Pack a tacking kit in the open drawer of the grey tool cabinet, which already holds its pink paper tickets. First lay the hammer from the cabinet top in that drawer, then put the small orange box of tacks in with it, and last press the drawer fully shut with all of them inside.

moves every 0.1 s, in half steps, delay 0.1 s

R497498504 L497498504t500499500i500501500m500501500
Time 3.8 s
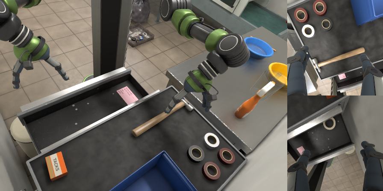C550 R438627358505599491405501467126t500425646i512574647m488574647e418583444 L563628346504598483403500477126t500575645i512426647m488426647e548587440

R496492499498500500500 L499502508498504498500t500491500i500509500m500509500
R491480492496502499500 L501512518499510496500t500488500i500512500m500512500
R483460479492506497500 L503524533496524489500t500489500i500511500m500511500
R473438467488512496500 L507536546495538483500t500489500i500511500m500511500
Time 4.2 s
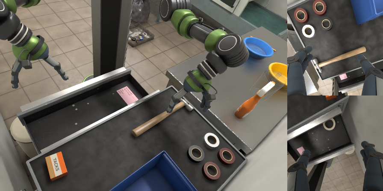C550 R437626357505599490405501468126t500425646i512574647m488574647e417582444 L564629348505598482402501480112t500565646i512436647m488436647e548587441

R466420456481518495500 L506546552490550476500t500489500i500511500m500511500
R460406449475522494500 L508550554488558474500t500489500i500511500m500511500
R458402447470526495500 L506550554484560473500t500489500i500511500m500511500
R458400445468528495500 L508546552482562475500t500489500i500511500m500511500
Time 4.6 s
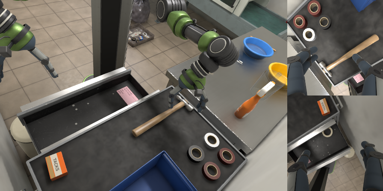C550 R432613349506597478403501478126t500425646i512574647m488574647e415580442 L565637355511596474401514509086t500552646i512449647m488449647e546593448

R458402445468528497500 L510546552479562478500t500489500i500511500m500511500
R460400445468528497500 L512546555477562480500t500489500i500511500m500511500
R462404447472524500500 L513546559474560484500t500497500i500501500m500501500
R463410450476520500500 L512542565474558486500t500490498i500508499m500508499
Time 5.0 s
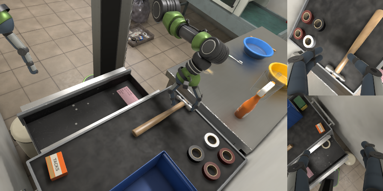C550 R425596339503592460400500494126t500425646i512574647m488574647e412578440 L567645364511590457413529540060t500539646i512462647m488462647e543599458

R470426459482516501500 L512532563477548490500t500496500i500504500m500504500
R476444470488510500500 L510520552485534494500t500496500i500505500m500505500
R484466483492506501500 L506508535490520496500t500490499i500507499m500507499
R491482492496502499500 Lt500479495i500515497m500515497
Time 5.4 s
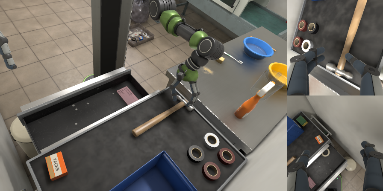C550 R420583332499587451400500503126t500425646i512574647m488574647e410574437 L569650373502583445428540557050t500534645i512466647m488466647e541604470

Lt500501500i500501500m500501500
Li500496501m500496501
hold
hold
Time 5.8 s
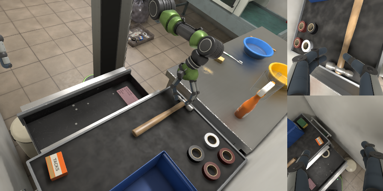C550 R420582331498587450400500503126t500425646i512574647m488574647e410573436 L569650374502583444430541558043t500530645i512470646m488470646e540604472

Lt500502500i500498500m500498500
hold
R499498506 L497496504
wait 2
L499498504
R497498504 L499498504
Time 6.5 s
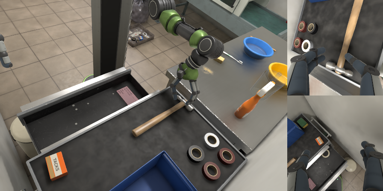C550 R420582331498587450400500503126t500425646i512574647m488574647e410574436 L569650374502583444430541558049t500533645i512467646m488467646e540604472

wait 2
L499508506504502503500
L500522510508504503500
L501542516515508508500
L503558521521510509500
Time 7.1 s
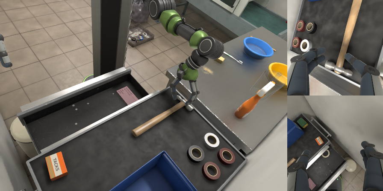C550 R420582331498587450400500503126t500425646i512574647m488574647e410574436 L569652375500584445430539560049t500533645i512467646m488467646e540604471

L503560517524512512500
L503554509522510512500
L500540502518508511500
L498530500515506508500
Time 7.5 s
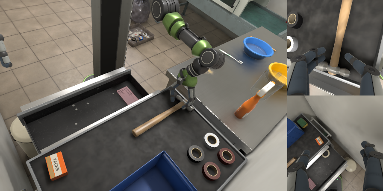C550 R420582331498587450400500503126t500425646i512574647m488574647e410574436 L570662378492590456432527568049t500533645i512467646m488467646e544602466

L498516500
hold
hold
Lt500501501
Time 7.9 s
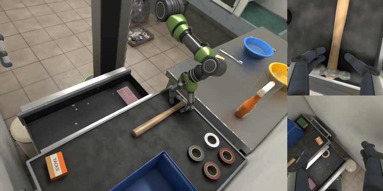C550 R420582331498587450400500503126t500425646i512574647m488574647e410574436 L569665377487592463433519571048t500533645i512467646m488467646e547599461

Lt500502501
hold
Lt500493501i500508500m500508500
Lt500489500i500512500m500512500
Lt500488500i500512500m500512500
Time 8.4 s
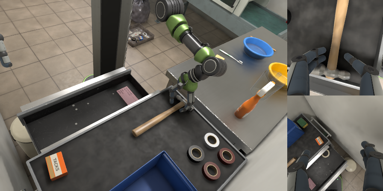C550 R420582331498587450400500503126t500425646i512574647m488574647e410574436 L569665378487592463433519572042t500530645i512471647m488471647e547599461

Lt500488500i500512500m500512500
Lt500498499i500501499m500502499
Lt500491496i500506497m500508497
Lt500481490i500514494m500516493
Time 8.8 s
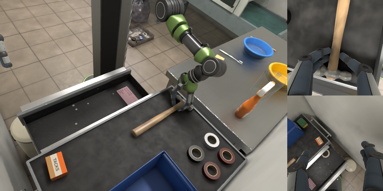C550 R420582331498587450400500503126t500425646i512574647m488574647e410574436 L570666377487592463433519571022t500519645i512481646m488479647e547599461

Lt500474485i500520491m500522490
Lt500481490i500514494m500518493
Lt500483493i500513496m500517494
Lm500518494
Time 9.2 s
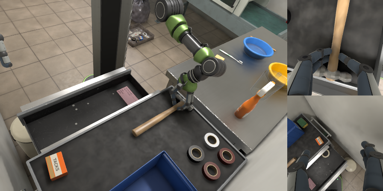C550 R420582331498587450400500503126t500425646i512574647m488574647e410574436 L569666377487592463433520571016t500516642i512484644m488481646e547599461

hold
hold
L497490504496500497500
L497480508493496495500
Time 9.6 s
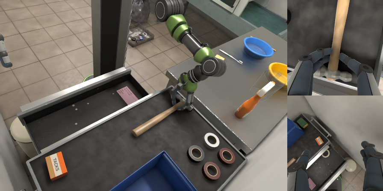C550 R420582331498587450400500503126t500425646i512574647m488574647e410574436 L570666377487592462433520571017t500517643i512484645m488481646e547599461

L492466513483492491500
L485452518478488488500t500480491i500515494m500520491
L476442523474486486500t500477489i500517493m500523490
L470438526474486488500t500475487i500518492m500525488
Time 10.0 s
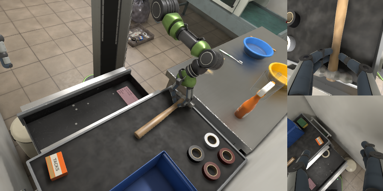C550 R420582331498587450400500503126t500425646i512574647m488574647e410574436 L569661379494588454431530566015t500516643i512486645m488481646e543602468

L470446522477490490500
L479460517485492494500t500474487i500520491m500526488
L489478508491496494500
L495490505496498497500
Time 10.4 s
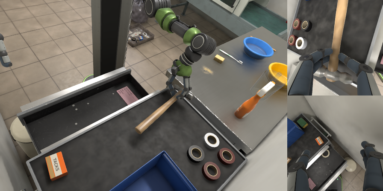C550 R419582331498587450400500503126t500425646i512574647m488574647e410574436 L564653382502582443429541557015t500515643i512486645m488481646e536606479

hold
hold
hold
hold
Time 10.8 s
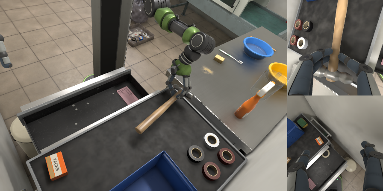C550 R420582331498587450400500503126t500425646i512574647m488574647e410574436 L564652382503582443429542557015t500515643i512486645m488481646e535607480

L482496509
L463496514500502500500
L431498525502504502500
L408500534504506503500
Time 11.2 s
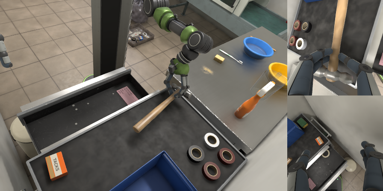C550 R420582331498587450400500503126t500425646i512574647m488574647e410574436 L561652383502582443429542557015t500515643i512486645m488481646e534607482

L386504545506508503500
L377508549505510505500
L374516553505512505500
L376522553507512507500
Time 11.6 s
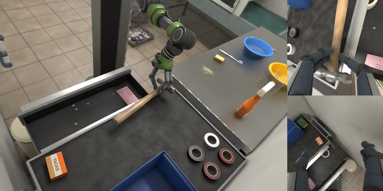C550 R420582331498587450400500503126t500425646i512574647m488574647e410574436 L542654390498584445431538561015t500515643i512486645m488481646e529608490

L380532552507514505500
L385542550509514508500
L391556549509514508500
L395568548509514508500t500475488m500527487
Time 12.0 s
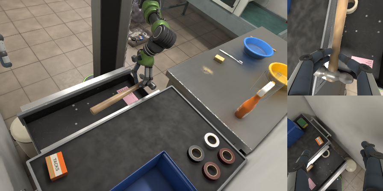C550 R420582331498587450400500503126t500425646i512574647m488574647e410574436 L522660398491586450435533568015t500515643i512486645m488481646e526609499

L404580543509514508500
L413592537509514506500
L427604529509514506500
L436612522507514505500
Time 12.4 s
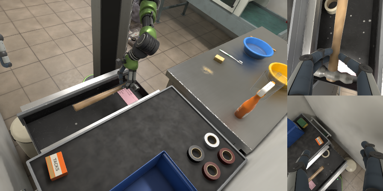C550 R419582331498587450400500503126t500425646i512574647m488574647e410574436 L505675405484588456439527575015t500516643i512486645m488481646e526609503

L447620514507512505500
L457622505507512505500
L468618499505510505500
L477608494504508503500
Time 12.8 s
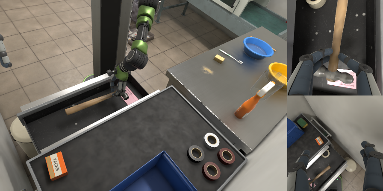C550 R419582331498587450400500503126t500425646i512574647m488574647e410574436 L496696407479590461444522580015t500516643i512486645m488481646e526609496

L485588496504504503500
L490566496
L494544497
L496528499
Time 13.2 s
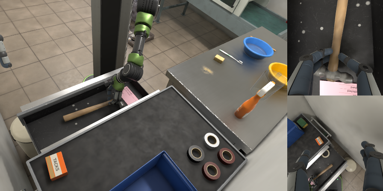C550 R419582331498587450400500503126t500425646i512574647m488574647e410574436 L493711406476590464446519582015t500516643i512486645m488481646e525608483

L498520500
L498516500
L500510500
hold
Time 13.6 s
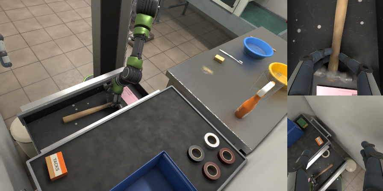C550 R419582331498587450400500503126t500425646i512574647m488574647e410574436 L492715405476590463446519582015t500516643i512486644m488482646e524607478

hold
hold
R502498502 L500502500t500486494i500510496m500513495
Lt500499500i500500501m500500501
Lt500501500i500498500m500498500
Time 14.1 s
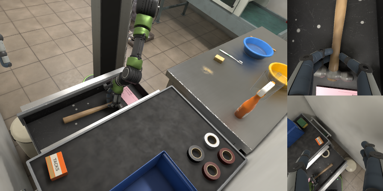C550 R419582331499587450400500503126t500425646i512574647m488574647e410574436 L492716405476590463446519582015t500517644i512486644m488482646e524607478

Lt500502500i500497501m500497500
Lt500503499i500496500m500496499
Lt500508500i500490501m500492500
Lt500514500i500483501m500489500
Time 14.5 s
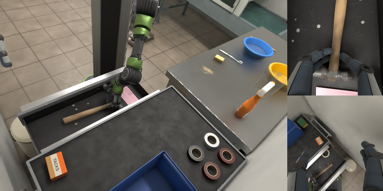C550 R420582331499587450400500503126t500425646i512574647m488574647e410574436 L492716405476590464446519582022t500520644i512484645m488479646e524606477

Lt500511501i500486501
Lt500509501i500492501
Lt500506502i500497501m500497501
Lt500506502
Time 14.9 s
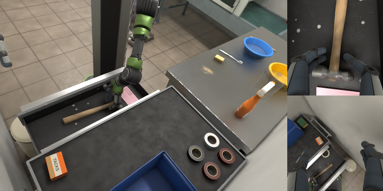C550 R420582331499587450400500503126t500425646i512574647m488574647e410574436 L492716405476590464446519582044t500531644i512469646m488469646e524606477

Lt500506501
Lt500506501
Lt500506501
Lt500506501
Lt500507501
L499500506t500511501i500496500m500497500
L497486508t500519500i500489500m500490500
L495468507t500520500i500490500
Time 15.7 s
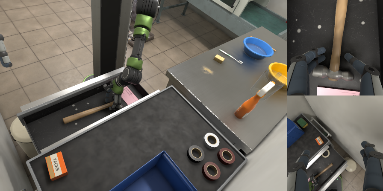C550 R420582331498587450400500503126t500425646i512574647m488574647e410574436 L492715405476590464446519582050t500534646i512467647m488467647e524606477

L486438496500494500500t500515499
L481414481500486500500t500499500
L474396459502476502500t500493500
L473392443503468505500t500492500
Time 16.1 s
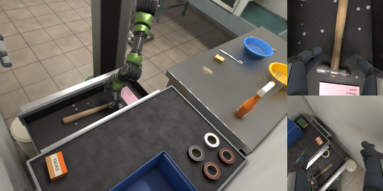C550 R420582331499587450400500503126t500425646i512574647m488574647e410574436 L491707404477590463444519581077t500553645i512458647m488458647e524608483

L470396432505460507500t500495500
L471404429505458507500
L471414427505456507500
L473420427503456507500
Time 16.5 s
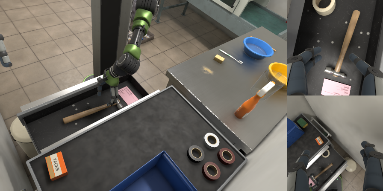C550 R420582331499587450400500503126t500425646i512574647m488574647e410574436 L486690393483591462428515567070t500545646i512457647m488458647e524608484

L473426429503456507500
L475430429503456509500
L475432429503456509500
L475436429501456508500
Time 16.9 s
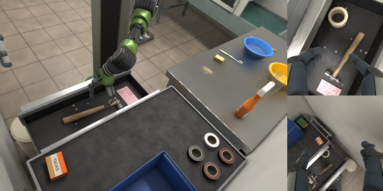C550 R420582331498587450400500503126t500425646i512574647m488574647e410574436 L482677381490591460412511547069t500544646i512457647m488458647e522607478

L475438429501456508500
L475440427499454508500
L475440425499454508500
L475442425499456508500
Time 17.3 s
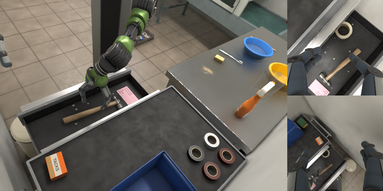C550 R420582331498587450400500503126t500425646i512574647m488574647e410574436 L477666368496591459403506522069t500544646i512457647m488458647e519605470

L474442421499456508500
L474444419499456508500
L471444414497456508500
L470444410497456508500
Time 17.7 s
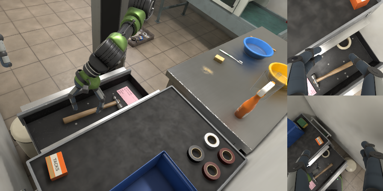C550 R419582331498587450400500503126t500425646i512574647m488574647e410574436 L473657354503591459400501496069t500544646i512457647m488458647e515601461

L467446402497456508500
L464448395497458508500
L464456395495462505500
L467466402495468505500
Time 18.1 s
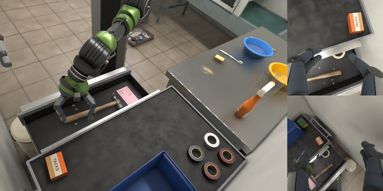C550 R419582331498587450400500503126t500425646i512574647m488574647e410574436 L468648338510591460405497470069t500544646i512457647m488458647e508592447

L474478423495478503500
L482486447498486502500
L490492472
hold
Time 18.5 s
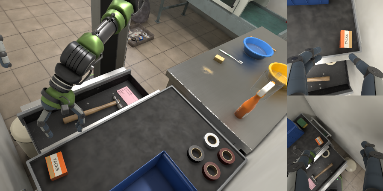C550 R419582331499587450400500503126t500425646i512574647m488574647e410574437 L463644323514591460411494456069t500544646i512457647m488458647e502579433

hold
hold
hold
hold
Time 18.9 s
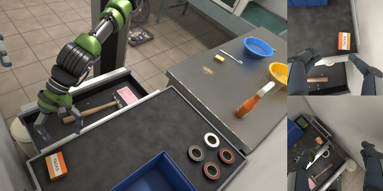C550 R419582331499587450400500503126t500425646i512574647m488574647e410574437 L462644321515590460411494455069t500544646i512457647m488458647e501576431

hold
hold
L503498505
hold
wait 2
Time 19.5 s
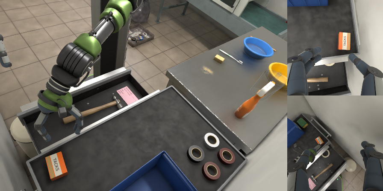C550 R419582331499587450400500503126t500425646i512574647m488574647e410574437 L462644321515590460411494455069t500544646i512457647m488458647e501577431

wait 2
L502496502
Re499500494 Le499502496
hold
R502496502e499504492 L503496505e500514498
Re500504490 Le500516498
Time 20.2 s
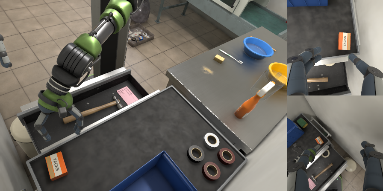C550 R419582331499587450400500503126t500425646i512574647m488574647e410574436 L462644321515590460411494455069t500544646i512457647m488458647e501578431

Re500508490 L501496504e500522500
Re500510488 Le500524498
Re500512488 Le500526498
Re498514488 Le500528498
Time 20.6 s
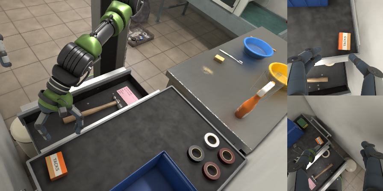C550 R419582331499587450400500503126t500425646i512574647m488574647e410576435 L462644321515590460411494455069t500544646i512457647m488458647e501582432

Re498514486 Le500532498
Re499516484 Le500534498
R501496504e499516484 Le501536496
Re499518484 Le499538496
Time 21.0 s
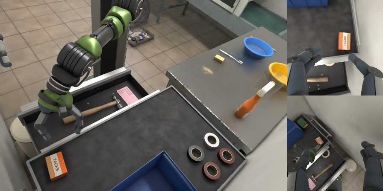C550 R419582331499587450400500503126t500425646i512574647m488574647e410579433 L462644321514590460411494455069t500544646i512457647m488458647e501589433

Re499518482 L502496502e499540494
Re499518480 Le499542494
Re499520480 Le499544494
Re497518479 Le497544491
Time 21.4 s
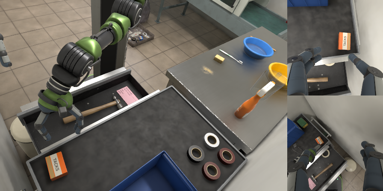C550 R419582331498587450400500503126t500425646i512574647m488574647e409583431 L462643321514590460411494455069t500544646i512457647m488458647e501596433

Re497520479 Le497544491
Re497518479 Le498544489
Re499518480 Le496542489
Re499516480 Le496540489
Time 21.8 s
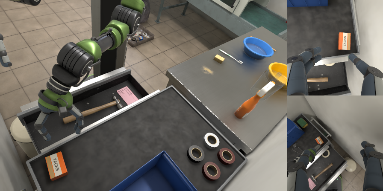C550 R419582331499587450400500503126t500425646i512574647m488574647e409587427 L462643321515590460411494455069t500544646i512457647m488458647e501605432

Re499516482 Le496538487
Re499514482 Le496538487
Re499514482 Le496538487
Re499514482 Le496538487
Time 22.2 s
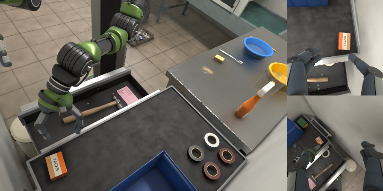C550 R419582331499587450400500503126t500425646i512574647m488574647e409591424 L462643321514590460411494455069t500544646i512457647m488458647e501613431

Re499512484 Le496536485
Re499512484 Le494534485
Re499510484 Le494534485
Re498512486 Le494534485
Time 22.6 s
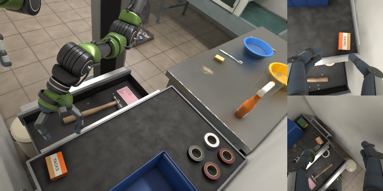C550 R419582331499587450400500503126t500425646i512574647m488574647e409594422 L462643321514590460411494455069t500544646i512457647m488458647e500620429

Re498510486 Le494534485
Re498510486 Le495532483
Re498508488 Le495532483
R502498502e500508488 Le495532483
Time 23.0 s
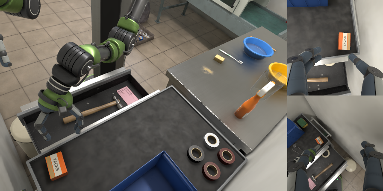C550 R419582331499587450400500503126t500425646i512574647m488574647e408596419 L462643321515590460411494455069t500544646i512457647m488458647e499626427

Re500508490 L502498502e495530483
Re500506490 Le495530483
Re499504492 Le494526485
Re499504494 Le496520485
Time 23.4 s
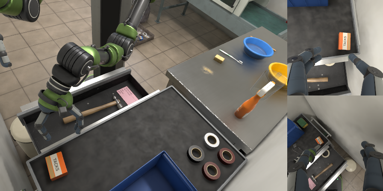C550 R419582331499587450400500503126t500425646i512574647m488574647e408598417 L462643321514590460411494455069t500544646i512457647m488458647e498632424

Re499504496 Le496516487
Re499502496 Le496514489
Re501502496 Le498514489
Re500502498 Le497512491
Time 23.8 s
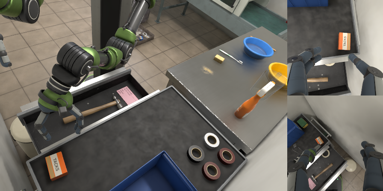C550 R419582331499587450400500503126t500425646i512574647m488574647e408599416 L462643321515590460411494455069t500544646i512457647m488458647e497636422

Re500502498 L502500502e497510491
R501500504 Le499508494
hold
Re500500500 Le499504496
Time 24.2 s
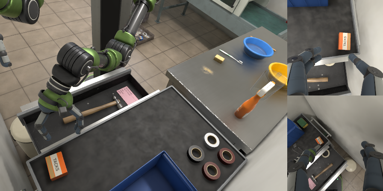C550 R419582331499587450400500503126t500425646i512574647m488574647e408599416 L462643321515590460411494455069t500544646i512457647m488458647e497638421

hold
hold
hold
hold
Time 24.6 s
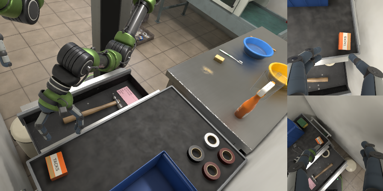C550 R419582331499587450400500503126t500425646i512574647m488574647e408599416 L463643321515590460411494455069t500544646i512457647m488458647e497639421

L497510493
L495522479
L489538456
L484550437500498502500
L481564428
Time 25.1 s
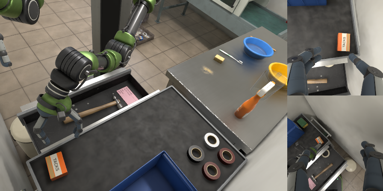C550 R419582331499587450400500503126t500425646i512574647m488574647e408599416 L462647318515590460411494455069t500544646i512457647m488458647e497637420

L484568433
L490564450498500500500
L495554467
L499544484
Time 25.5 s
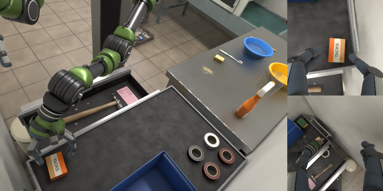C550 R419582331499587450400500503126t500425646i512574647m488574647e408599416 L459658306515591461412494454069t500544646i512457647m488458647e496628415

L501532492
L502520498
hold
hold
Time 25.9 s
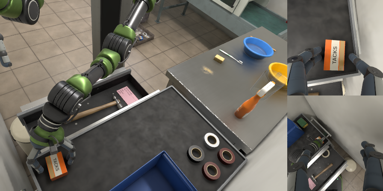C550 R419582331499587450400500503126t500425646i512574647m488574647e408599416 L458664303515590460411494454069t500544646i512457647m488458647e496626414

hold
Lt500496500i500504500m500504500
Lt500488500i500512500m500512500
Lt500488500i500512500
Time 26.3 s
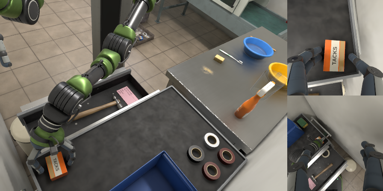C550 R419582331499587450400500503126t500425646i512574647m488574647e408599416 L458665303515590460411494454066t500542646i512459647m488459647e496626414

Lt500488500i500512500m500512500
Lt500498499i500501499m500501499
Lt500495498i500504499m500504498
Lt500490497i500507498m500507498
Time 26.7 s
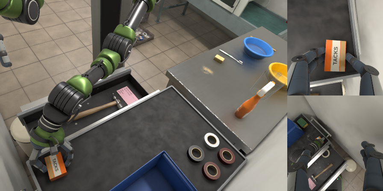C550 R419582331499587450400500503126t500425646i512574647m488574647e408599416 L458665303515590460411494454048t500533646i512468646m488468647e496626415

Lt500489498i500508499m500509499
Li500509499m500509499
hold
Lm500509498
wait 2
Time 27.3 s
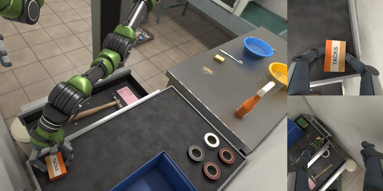C550 R419582331499587450400500503126t500425646i512574647m488574647e408599416 L458665303515590460411494454045t500531645i512469647m488469647e496626415

L501484508
L497466516
L489444529
L483432542
L481436544
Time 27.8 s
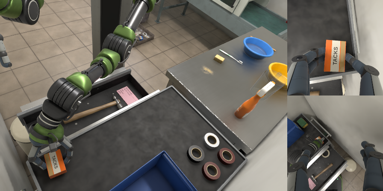C550 R419582331499587450400500503126t500425646i512574647m488574647e408599416 L458661304515590460411494454045t500531645i512469647m488469647e495628415

L486448538
L492470523
hold
hold
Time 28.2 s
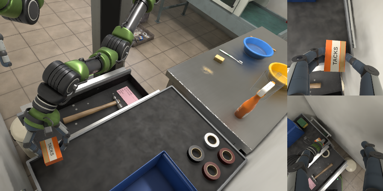C550 R419582331499587450400500503126t500425646i512574647m488574647e408599416 L455651311515590460411494454045t500531645i512469647m488469647e494631417

hold
R502498502 L501498504
hold
hold
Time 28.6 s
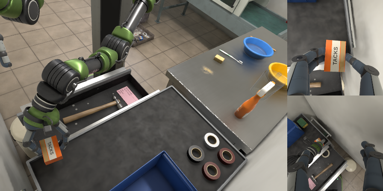C550 R419582331499587450400500503126t500425646i512574647m488574647e408599416 L455651311515590460411494454045t500531645i512469647m488469647e493630417

L493498517500502500500
L484500534500504500500
L470506562500510500500
L460514585500514500500
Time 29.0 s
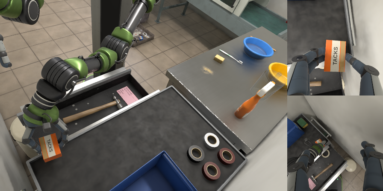C550 R419582331499587450400500503126t500425646i512574647m488574647e408599416 L453651314514590460411494455045t500531645i512469647m488469647e493632418

L451528602500520500500
L448542607500526500500
L449560605500530500500
L452572600500532500500
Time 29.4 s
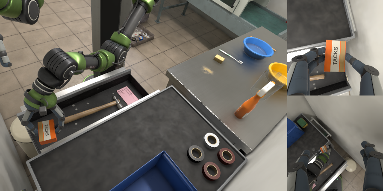C550 R419582331499587450400500503126t500425646i512574647m488574647e408599416 L445657330509590458406494467045t500531645i512469647m488469647e491645427

L457586590502534500500
L460596583502534500500
L466606574502534500500
L470612564500534500500
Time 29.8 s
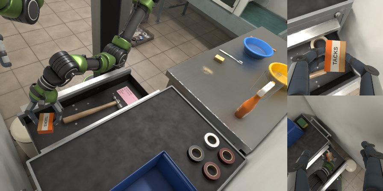C550 R419582331499587450400500503126t500425646i512574647m488574647e408599416 L437672345501590457401494486045t500531645i512469647m488469647e493658438

L477618553500532500500
L481622546500530500500
L486622536500526500500
L489618529500522502500
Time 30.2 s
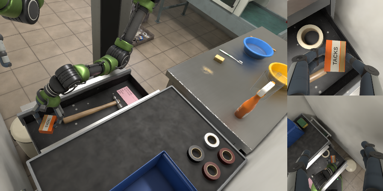C550 R419582331499587450400500503126t500425646i512574647m488574647e408599416 L432692354493590458400494504045t500531645i512469647m488469647e496667447

L493600519500516502500
L498580512502510500500
L499556506500506500500
L501542504
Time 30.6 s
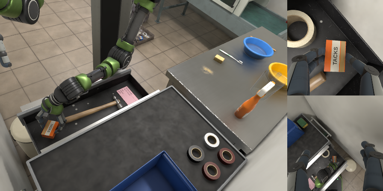C550 R419582331499587450400500503126t500425646i512574647m488574647e408599416 L431709357489591459401494514045t500531645i512469647m488469647e499670451

L501530504
L502520502
L502512502
hold
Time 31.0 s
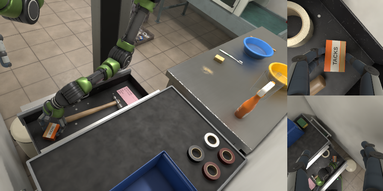C550 R419582331499587450400500503126t500425646i512574647m488574647e408599416 L431714357489590459401494514045t500531645i512469647m488469647e499671452

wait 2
Lt500493499i500507499m500506499
Lt500498500i500502500m500502500
Lt500501500i500499500m500499500
Lt500502500i500498500m500498500
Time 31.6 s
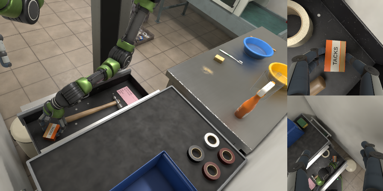C550 R419582331499587450400500503126t500425646i512574647m488574647e408599416 L431715357489590459401494514046t500532645i512469647m488469647e499671452

Lt500503500i500497500m500497500
Lt500504500i500496500m500496500
Lt500510500i500490500m500490500
hold
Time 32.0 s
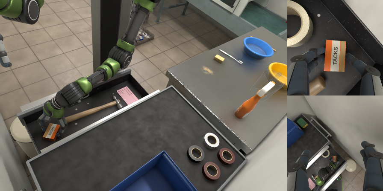C550 R419582331499587450400500503126t500425646i512574647m488574647e408599416 L431715357489590459401494514052t500535645i512466647m488466647e499671452

hold
hold
hold
hold
L501482504
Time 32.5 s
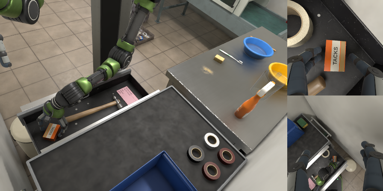C550 R419582331499587450400500503126t500425646i512574647m488574647e408599416 L431715357489590459401494514069t500544645i512458647m488457647e499671452

L500462510
L499430522498498500500
L492408535494494499500
L483394554488490500500
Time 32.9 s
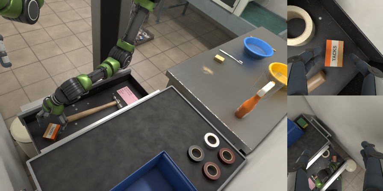C550 R419582331499587450400500503126t500425646i512574647m488574647e408599416 L431708359489590458401494514069t500544645i512457647m488457647e499671453

L471396570484488499500
L458410588482484497500
L444428598480482497500
L434454609478482497500
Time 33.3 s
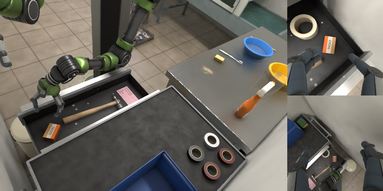C550 R419582331499587450400500503126t500425646i512574647m488574647e408599416 L425691371493586450400496507069t500544645i512457647m488457647e498674460

L427478612478482497500
L423500613478480497500
L423518611478480497500
L424538607479482495500
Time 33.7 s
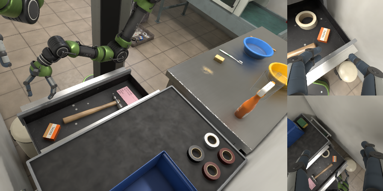C550 R419582331499587450400500503126t500425646i512574647m488574647e408599416 L413687389501579439400498496069t500544645i512457647m488457647e494677471

L427554602481484495500
L440572584485488496500
L456580562488492498500
L481572527494496499500
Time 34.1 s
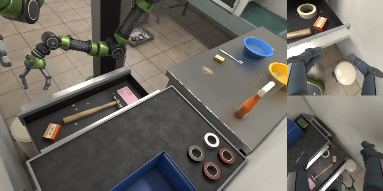C550 R419582331499587450400500503126t500425646i512574647m488574647e408599416 L401697405509572431401500487069t500544645i512457647m488457647e490678480

L502552502
L509528491
hold
hold
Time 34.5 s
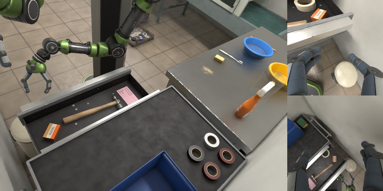C550 R419582331499587450400500503126t500425646i512574647m488574647e408599416 L400706406510571430401500485069t500544645i512457647m488457647e490679482

hold
L509498493
L517498484
L524498474
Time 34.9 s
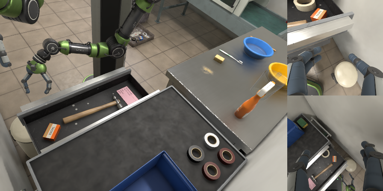C550 R419582331499587450400500503126t500425646i512574647m488574647e408599416 L401706406510571430401500486069t500544645i512457647m488457647e491679482

L532498465
L542498450
L555498436
L565498421
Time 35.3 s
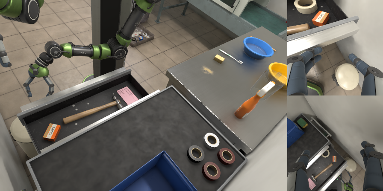C550 R419582331499587450400500503126t500425646i512574647m488574647e408599416 L406706400510571431401500485068t500544645i512461646m488457647e493680480

L569496412i500495501
R504500501 L571498412
L570498414i500494501
L570498416i500494500
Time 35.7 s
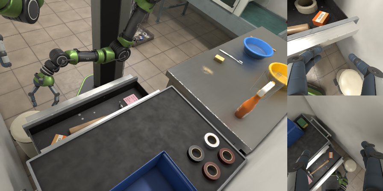C550 R419582331499587450400500503126t500425646i512574647m488574647e408599416 L417706385510571430401500485068t500544645i512460647m488457647e497680477

L570498416
R504498503 L572498414i500493500
L572498414
R504498501 L573498412i500492501
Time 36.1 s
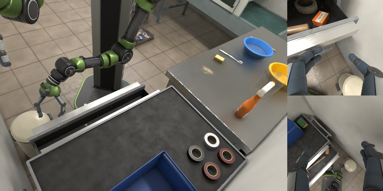C550 R419582331499587450400500503126t500425646i512574647m488574647e408599416 L428706372510571430401500485068t500544645i512460646m488457647e501680473

L572498414
L570498414i500491501
L570498416i500491500
L568498420i500491500
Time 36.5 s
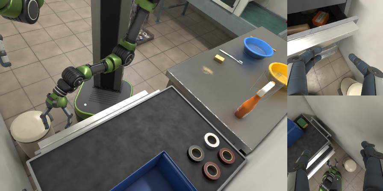C550 R419582331499587450400500503126t500425646i512574647m488574647e408599416 L439706357510571430401500486069t500544645i512459647m488457647e503679468

L562498429i500491500
L550498443
L537498459i500490500
L527498472
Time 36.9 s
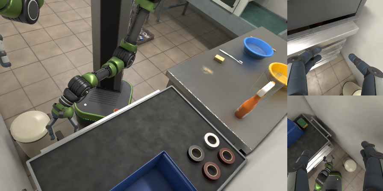C550 R419582331499587450400500503126t500425646i512574647m488574647e408599416 L448706346510571430401500486070t500544645i512457647m488457647e504677462

L520496479
L515498484i500504500
R502498502 L515498484i500505500
Li500505500
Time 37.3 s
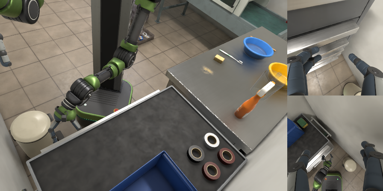C550 R419582332499587450400500503126t500425646i512574647m488574647e408599416 L451706343511571431401500485071t500544645i512454646m488457647e505677459

R504500499
L506498491i500499501
Li500497502
Li500495502
Li500494502
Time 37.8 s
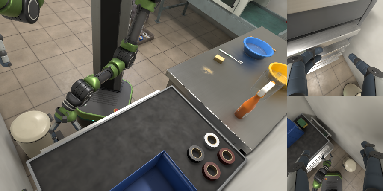C550 R419582331499587450400500503126t500425646i512574647m488574647e408599416 L452706342511571431401500484067t500544645i512462646m488457647e505676459

L498494500t500507500i500485501m500493500
L490490513t500516500i500473500m500484500
L472484534t500523500i500461497m500477500
L454476561t500522501i500453493m500476500
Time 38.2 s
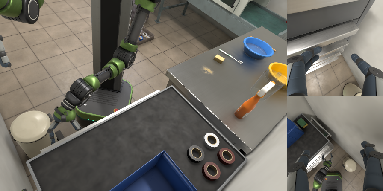C550 R419582331499587450400500503126t500425646i512574647m488574647e408599416 L450705343511571430401500485087t500554646i512454648m488447647e505676459

L440470582i500462489m500483499
L431466592t500509499i500492497
L436470583t500504499i500511504
R500500502 L449478565i500509504
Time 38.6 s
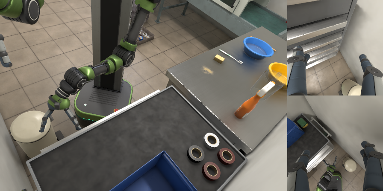C550 R420582331499587450400500503126t500425646i512574647m488574647e408599416 L441701356510571430401500486126t500574646i512416643m488426647e503678465

L469486540i500506501
L484492522i500503500
R504498503
hold
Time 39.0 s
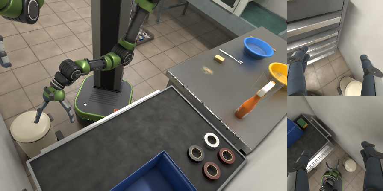C550 R419582331499587450400500503126t500425646i512574647m488574647e408599416 L435698362510571430401500486126t500575645i512425646m488426647e502679468

hold
hold
hold
hold
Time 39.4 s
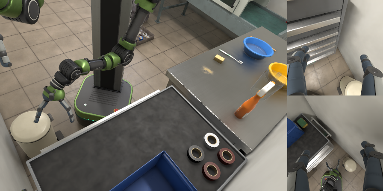C550 R419582331499587450400500503126t500425646i512574647m488574647e408599416 L435698363510571430401500486126t500575645i512426646m488426647e501679468

hold
hold
hold
hold
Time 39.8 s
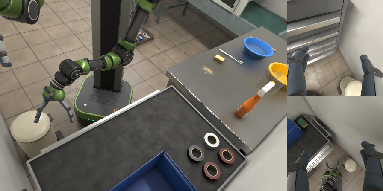C550 R419582331499587450400500503126t500425646i512574647m488574647e408599416 L435698363510571430401500486126t500575645i512426646m488426647e501679468

R502498502
done
